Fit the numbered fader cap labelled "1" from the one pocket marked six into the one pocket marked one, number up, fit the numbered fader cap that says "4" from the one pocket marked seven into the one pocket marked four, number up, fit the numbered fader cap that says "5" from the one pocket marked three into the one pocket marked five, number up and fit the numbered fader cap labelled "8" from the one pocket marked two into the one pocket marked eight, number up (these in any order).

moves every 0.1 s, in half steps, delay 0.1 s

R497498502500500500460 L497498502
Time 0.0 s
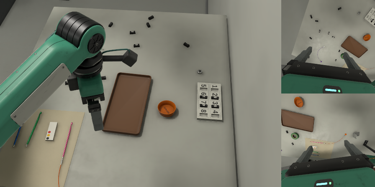C548 R469663383499600500523500403110e406631319 L482660519500600500524500403110e413619580

R511502509499502498460
R530510523499504496460e532498515
R554518538500504493460e551496526
R574528549502506492460e559482538
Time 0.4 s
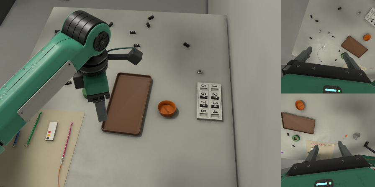C548 R473665386501600499521499402057e409631320 L482660519500600500524500403110e413619580

R586532556501508490473e560468546
R586536560502510489500e560464554
R585536559502510489500e564482553
R587538557501508487500e570498554
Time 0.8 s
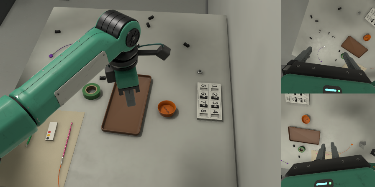C548 R491672397507600500516499401019e421625329 L482660519500600500524500403110e413619580

R587542555501508487500e568498558
R586542556501510487500
R584542557501510487500
R584542557501508487500
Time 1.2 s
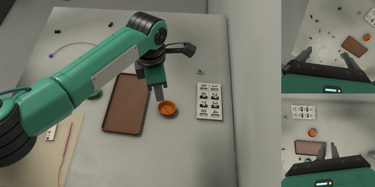C548 R509682409515599499509498400019e434624341 L482660519500600500524500403110e413619580

R583544555502508489500
R583546552501508487500e556508573
R583550552501510487500e555510579
R581550552501510487500
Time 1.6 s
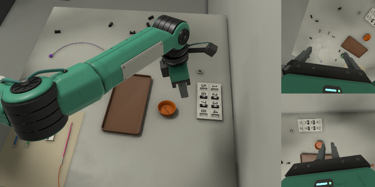C548 R527693420522598499503498400019e447626355 L482660519500600500524500403110e413619580

R581552552501508487500
R579556550501508487500
R577558550501508487500
R574562546501510487500
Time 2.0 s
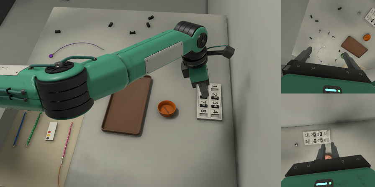C548 R544705431528596498497499400019e457631371 L482660519500600500524500403110e413619581

R567562542499508488500
R557562534501508490500
R541554525501506490500
R523546513502504492500 L497498499
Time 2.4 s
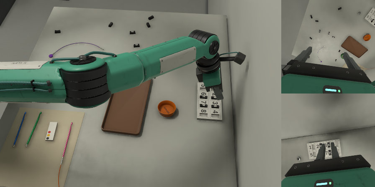C548 R557719439534594496490500400019e464642386 L482660519500600500524500403110e413619581

R511528505501502494500
hold
hold
R497496499499500498500
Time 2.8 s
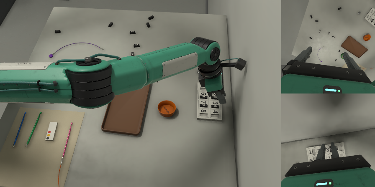C548 R560725441537593496489500401019e466647390 L482660519500600500524500403110e413619581

hold
hold
R495506496500502500500e501502509
R491518489498502501500
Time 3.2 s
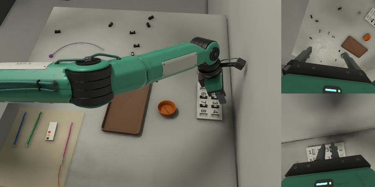C548 R560725441537593496489500401019e466646390 L482660519500600500524500403110e413619581

R489526491
R493524493
R496518498
R497508499
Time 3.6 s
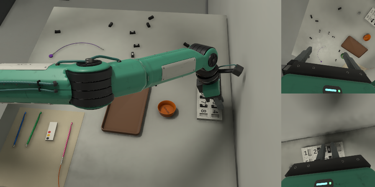C548 R558730439537593495488499401019e466647390 L482660519500600500524500403110e413619580

R497502502
hold
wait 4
R496496501
hold
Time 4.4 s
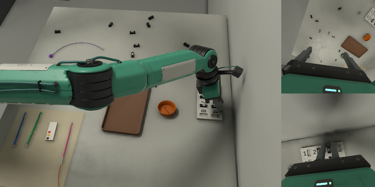C548 R558731439537593495488499401019e466648390 L482660519500600500524500403110e413619580

hold
R497496499500500500497
R497498499
hold
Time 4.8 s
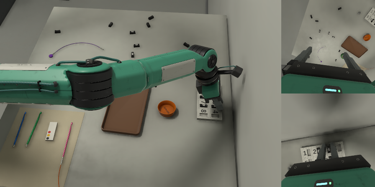C548 R558731439536593495488499401016e466648390 L482660519500600500524500403110e413619580

R497500499500500500496
hold
R497498499500500500487
hold
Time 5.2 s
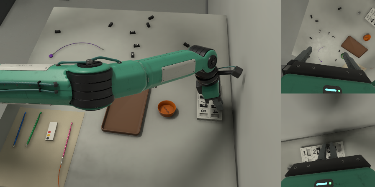C548 R558732439536593495488499401008e466648390 L482660519500600500524500403110e413619580

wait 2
R498494501
R498488501
R497482502
R495480503
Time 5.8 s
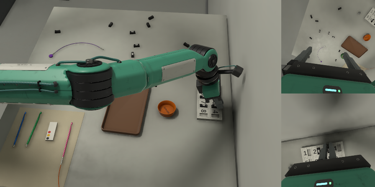C548 R558730439536593495488499401008e466648390 L482660519500600500524500403110e413619580

R488482522
R480486545
R473492564
R471496572
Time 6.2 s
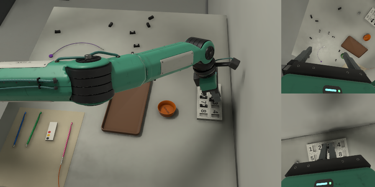C548 R556727445536593495488499401008e466646391 L482660519500600500524500403110e413619580

R474498568
R477502556
R485504534
R493504512
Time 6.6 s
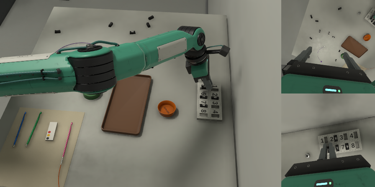C548 R551728458536593495488499401008e467645399 L482660519500600500524500403110e413619580

R497502499
hold
R497500499
hold
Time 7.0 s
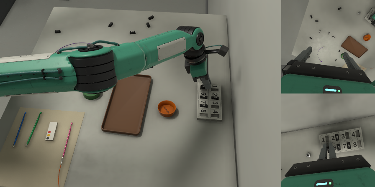C548 R551729459536593495488499401008e467645400 L482660519500600500524500403110e413619580

hold
hold
R497498499500502500500
R499500498500504500500
R499502498
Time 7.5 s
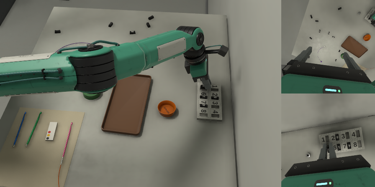C548 R551729459536593495488499401008e467645400 L482660519500600500524500403110e413619580

R497504499
R497504499
R497506499
R499506498
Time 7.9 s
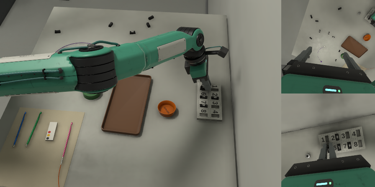C548 R551730459536593494487499401008e467646400 L482660519500600500524500403110e413619580

R498504501
R498500501
hold
hold
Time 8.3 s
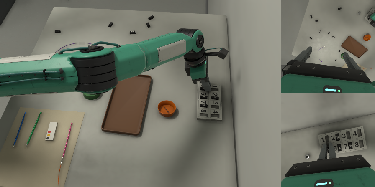C548 R551731459536593494487499401008e467647401 L482660519500600500524500403110e413619580

R497498499500500500510
R497498499500500500505
hold
hold
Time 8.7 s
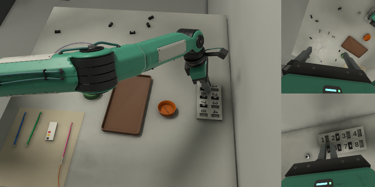C548 R551731459536593494487499401013e467647401 L482660519500600500524500403110e413619580

R497494499499500498507
R497486499
R507480488500500500500
R522480468
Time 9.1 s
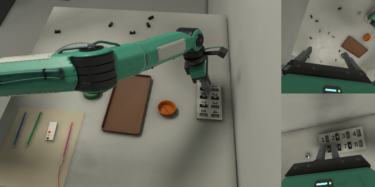C548 R551730459537593494487499401020e467646401 L482660519500600500524500403110e413619580

R535488452500498500500
R539500450e501518497
R529508461502498499500
R512512482
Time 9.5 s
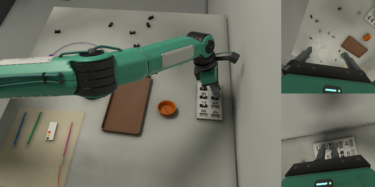C548 R557728451536593494488499401020e467648398 L482660519500600500524500403110e413619580

R502512496
R498508501
hold
hold
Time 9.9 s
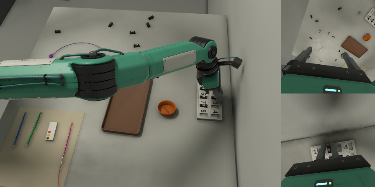C548 R559731448537593495488500401020e467650398 L482660519500600500524500403110e413619580

hold
R497498499500500500496
R496500498500500500493
hold
hold
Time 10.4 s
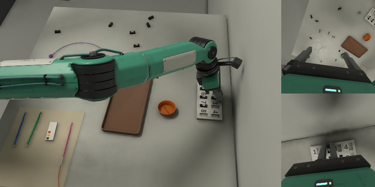C548 R559732448536593495488500401013e467650398 L482660519500600500524500403110e413619580

hold
R497496499500500500487
hold
hold
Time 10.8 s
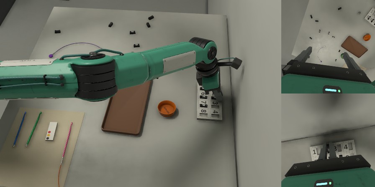C548 R559732448536593495488500401008e467650398 L482660519500600500524500403110e413619580

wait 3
R498494501
R498490501
R497484499
R495480496
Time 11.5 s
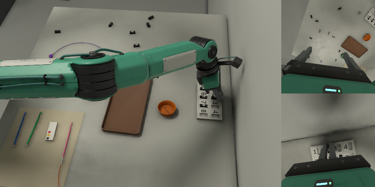C548 R559731448536593495488500401008e467650398 L482660519500600500524500403110e413619580

R483482478
R470486460
R459490443
R455494436
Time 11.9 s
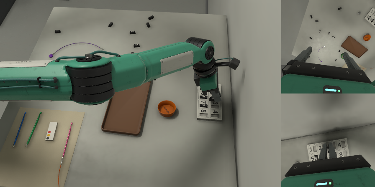C548 R556727443537593495488500401008e466646391 L482660519500600500524500403110e413619580

R457500440
R464504450
R478504471e493512468
R491504489e501522487
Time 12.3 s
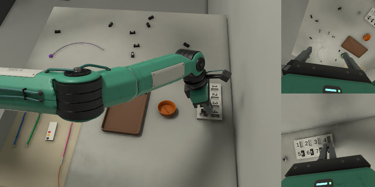C548 R548728431537593495488500401008e462642377 L482660519500600500524500403110e413619580

Re503516501
R498500501
hold
hold
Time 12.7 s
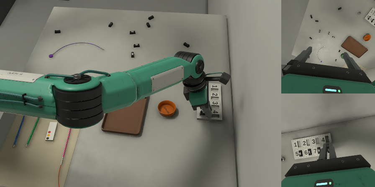C548 R548729430537593495488500401008e461644374 L482660519500600500524500403110e413619580

hold
hold
R498498501500502500500
R498500501500504500500
R498502501
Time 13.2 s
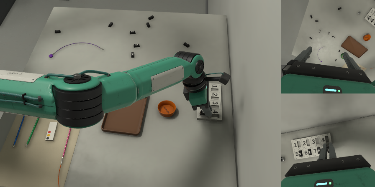C548 R548729430536593495487500401008e462644374 L482660519500600500524500403110e413619580

R497504502
R497504502
R498506501
R498506501
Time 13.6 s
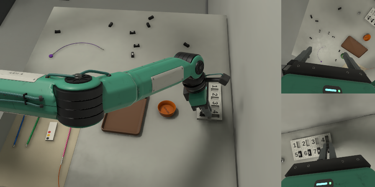C548 R548730431536593495486500401008e462644375 L482660519500600500524500403110e413619580

R498504501
R497502499
hold
hold
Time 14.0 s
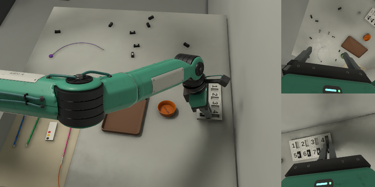C548 R548731430536593495486500401008e462645375 L482660519500600500524500403110e413619580

R498496501
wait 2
R498496501500500500510
R498498501500500500505
hold
R497498499
hold
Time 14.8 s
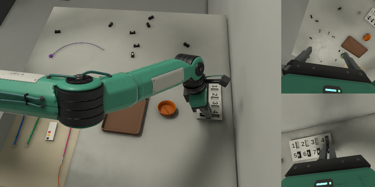C548 R548731431536593495487500401008e462645375 L482660519500600500524500403110e413619580

hold
R497496502500500500506
R497490502
R498482504
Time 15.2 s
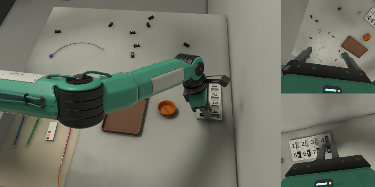C548 R548731431536593495486500401019e462645375 L482660519500600500524500403110e413619580

R499480517
R502484535499498498500
R504494545499496498500
R505502543
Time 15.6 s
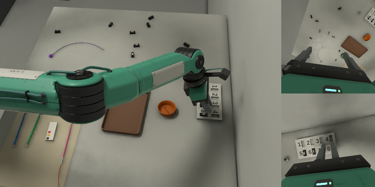C548 R548728435537593495487499401019e463644378 L482660519500600500524500403110e413619580

R502510528500498500500
R499512510
R497510499
R497506499
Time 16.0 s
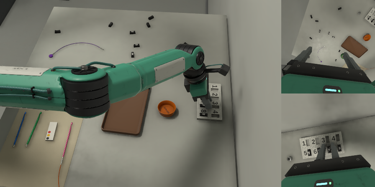C548 R549731440537593495489499401019e464646383 L482660519500600500524500403110e413619580

hold
hold
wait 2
R497498499500500500481
hold
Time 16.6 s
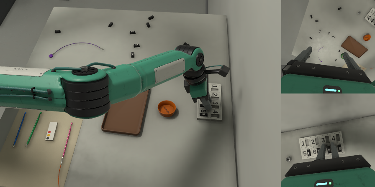C548 R549731440537593495489499401019e464646383 L482660519500600500524500403110e413619580

hold
hold
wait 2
R497494499
R497488499
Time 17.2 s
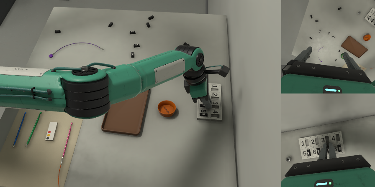C548 R549731440537593495489499401008e464647383 L482660519500600500524500403110e413619580

R498482501
R501480497
R514482481
R529484461
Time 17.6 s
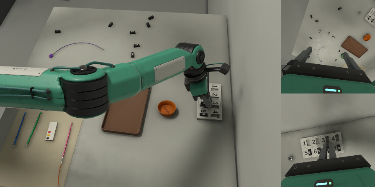C548 R549728439537593495489499401008e464645382 L482660519500600500524500403110e413619580

R537492451
R535500452
R522504471
R507502488
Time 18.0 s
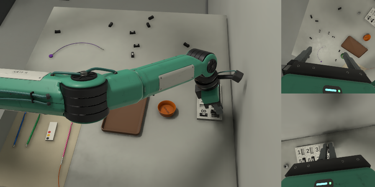C548 R556728431536593495489499401008e464648380 L482660519500600500524500403110e413619580

R497500499
R496500501
hold
hold
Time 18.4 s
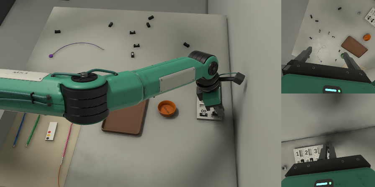C548 R557729429537593495489499401008e464648380 L482660519500600500524500403110e413619581

hold
R498498501
R498502501500502500500
R498504501
R498506501500502500500
R498504501
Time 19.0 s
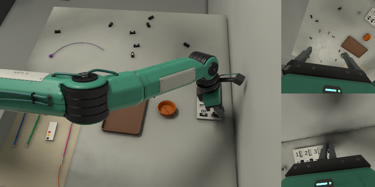C548 R557729429536593495488499401008e464649381 L482660519500600500524500403110e413619580

R496506501
R496504501
R497498499
hold
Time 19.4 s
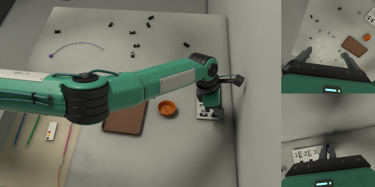C548 R557731429536593495487499401008e464650381 L482660519500600500524500403110e413619580

R498492501
hold
hold
hold
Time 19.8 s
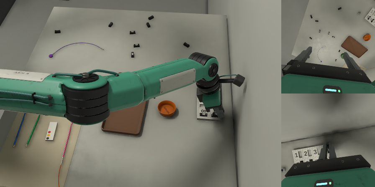C548 R557730429536593495487499401008e464649381 L482660519500600500524500403110e413619580

R497494499
R496492501
R496490501
hold
R497494499
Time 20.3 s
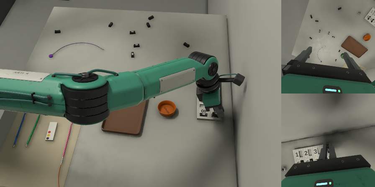C548 R557729429536593495487499401008e464649380 L482660519500600500524500403110e413619580

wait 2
R498498501
hold
R498500501
R498502501499500498500
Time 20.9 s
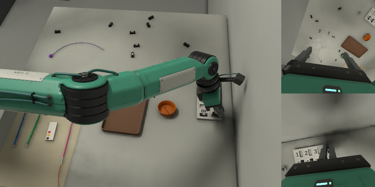C548 R557729429536593495487499401008e464649380 L482660519500600500524500403110e413619580

R498504501
R497504499
R497504499
R496504501
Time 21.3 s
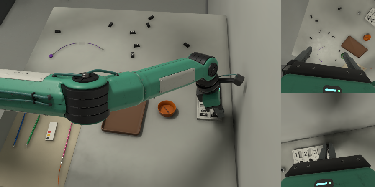C548 R557730429537593494487499401008e464649381 L482660519500600500524500403110e413619580

R497504502
R498504501
hold
hold
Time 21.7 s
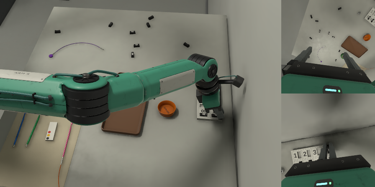C548 R557732429537593494487499401008e464650381 L482660519500600500524500403110e413619580

R497498499500500500510
R497498499500500500505
hold
hold
hold
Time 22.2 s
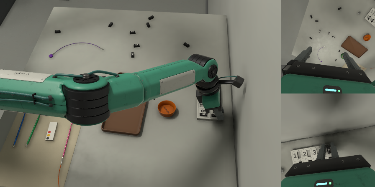C548 R557732429537593494487499401018e464650381 L482660519500600500524500403110e413619580

hold
hold
hold
R498496501500500500507
R498490501
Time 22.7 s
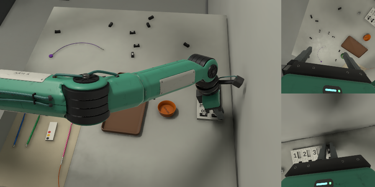C548 R557732429537593494487499401013e464650381 L482660519500600500524500403110e413619580

R496484505
R487480523
R480482545500498500500
R474490566
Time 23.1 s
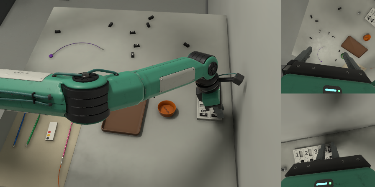C548 R557729431537593495487499401020e464649381 L482660519500600500524500403110e413619580

R473496571
R472502569
R477504556500498500500
R485510534
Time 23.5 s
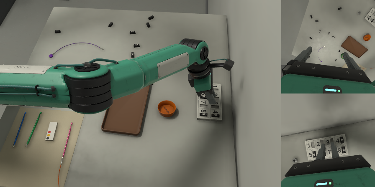C548 R552728445537593495488499401020e466647388 L482660519500600500524500403110e413619580

R492514510
R497512499
R499506498
R497502499
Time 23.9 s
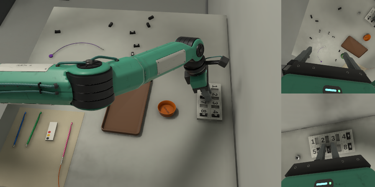C548 R550731449537593495489499401020e466649390 L482660519500600500524500403110e413619580

hold
R497498499
hold
R498498501500500500480
hold
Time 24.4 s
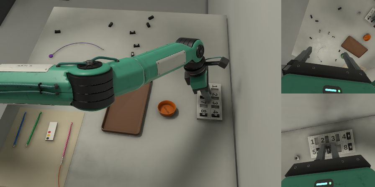C548 R550732449537593495489499401020e466649390 L482660519500600500524500403110e413619581

hold
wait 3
R497494499
R497488499
R497482499
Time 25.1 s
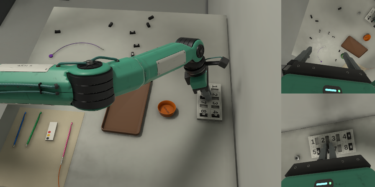C548 R550732449536593495489499401008e466649390 L482660519500600500524500403110e413619580

R501480502
R518482517
R537486533
R547494541499500498500
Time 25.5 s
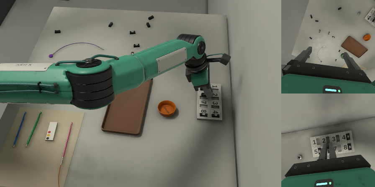C548 R552728450536593495489499401008e466648392 L482660519500600500524500403110e413619581

R546500539
R528502524
R508502509
hold
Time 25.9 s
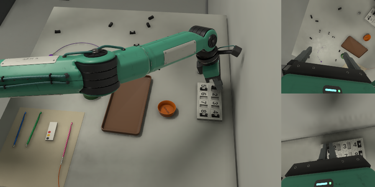C548 R561729458536593495489499401008e468653405 L482660519500600500524500403110e413619580

R496500498
hold
hold
hold
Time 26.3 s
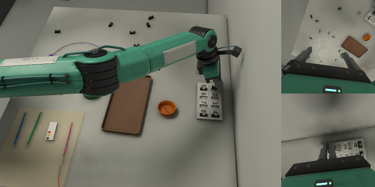C548 R561729458537593495489499401008e468654405 L482660519500600500524500403110e413619581

R497498499
R499500498500502500500
R499502498500504500500
R497504499
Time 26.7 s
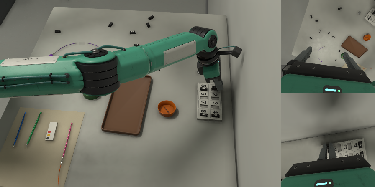C548 R561730458537593495488499401008e468654406 L482660519500600500524500403110e413619581

R497504499
R497506499
R497506499
R497498499
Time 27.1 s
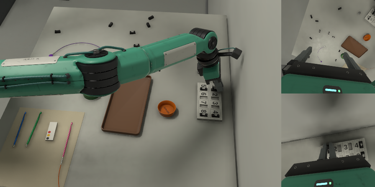C548 R561731458537593494487499401008e468655406 L482660519500600500524500403110e413619581

hold
R497498499
hold
hold
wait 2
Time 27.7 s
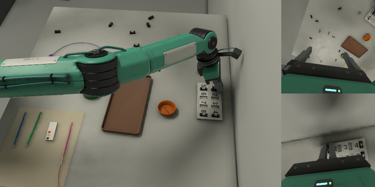C548 R561731458537593494487499401008e468655406 L482660519500600500524500403110e413619580

R496494501
R496490501
R497488499
R496492498501502502500
hold
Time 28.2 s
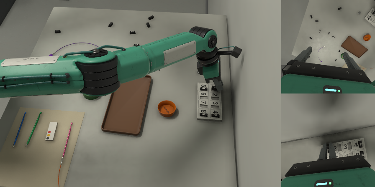C548 R561729458537593494487499401008e468654406 L482660519500600500524500403110e413619581

hold
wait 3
R497500499
R497502499
R497504499
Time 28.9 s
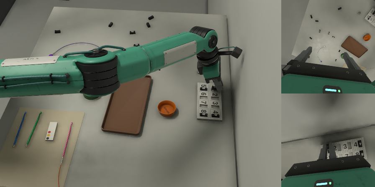C548 R561730457536593494486499401008e468654406 L482660519500600500524500403110e413619581

R498504501
R498506501
R497504499
R497504499
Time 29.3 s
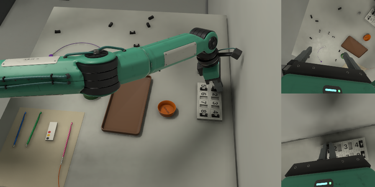C548 R561731458536593494486499401008e468655406 L482660519500600500524500403110e413619581

hold
R497500499
hold
hold
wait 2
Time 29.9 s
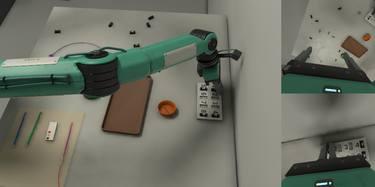C548 R561732458536593494486499401008e468656406 L482660519500600500524500403110e413619581

hold
R496498498
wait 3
R497498499500500500510
R497498499500500500505
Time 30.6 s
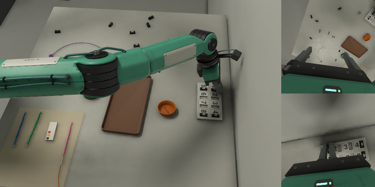C548 R560732457536593494486499401008e468656406 L482660519500600500524500403110e413619581

hold
hold
R497494499500500500506
R497486499
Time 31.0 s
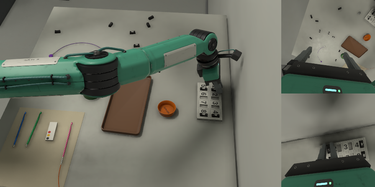C548 R560732457536593494486499401013e468656406 L482660519500600500524500403110e413619581

R496472501499500498511
R493454500
R487434499500500500515
R480418499
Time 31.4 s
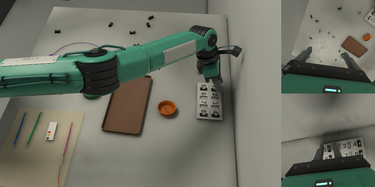C548 R560727458536593494487499401030e468652405 L482660519500600500524500403110e413619581

R473408499500500500515
R464406500
R461418500
R464438500
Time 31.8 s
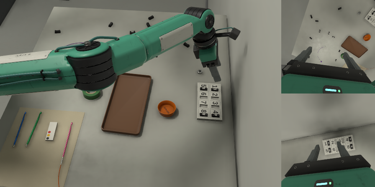C548 R555709457536593494486499401060e466641399 L482660519500600500524500403110e413619581

R476462500
R488484501
R496496501
hold
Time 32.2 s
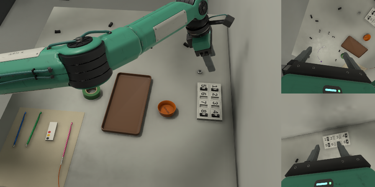C548 R551700458536593494487499401060e464636395 L482660519500600500524500403110e413619580

hold
hold
hold
R497498499
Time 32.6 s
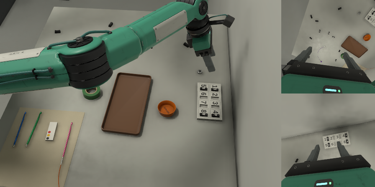C548 R551700458536593494486499401060e464636395 L482660519500600500524500403110e413619580

hold
hold
hold
hold
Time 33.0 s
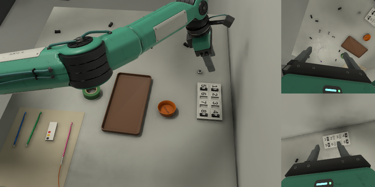C548 R550700458536593494486499401060e464636395 L482660519500600500524500403110e413619580

done
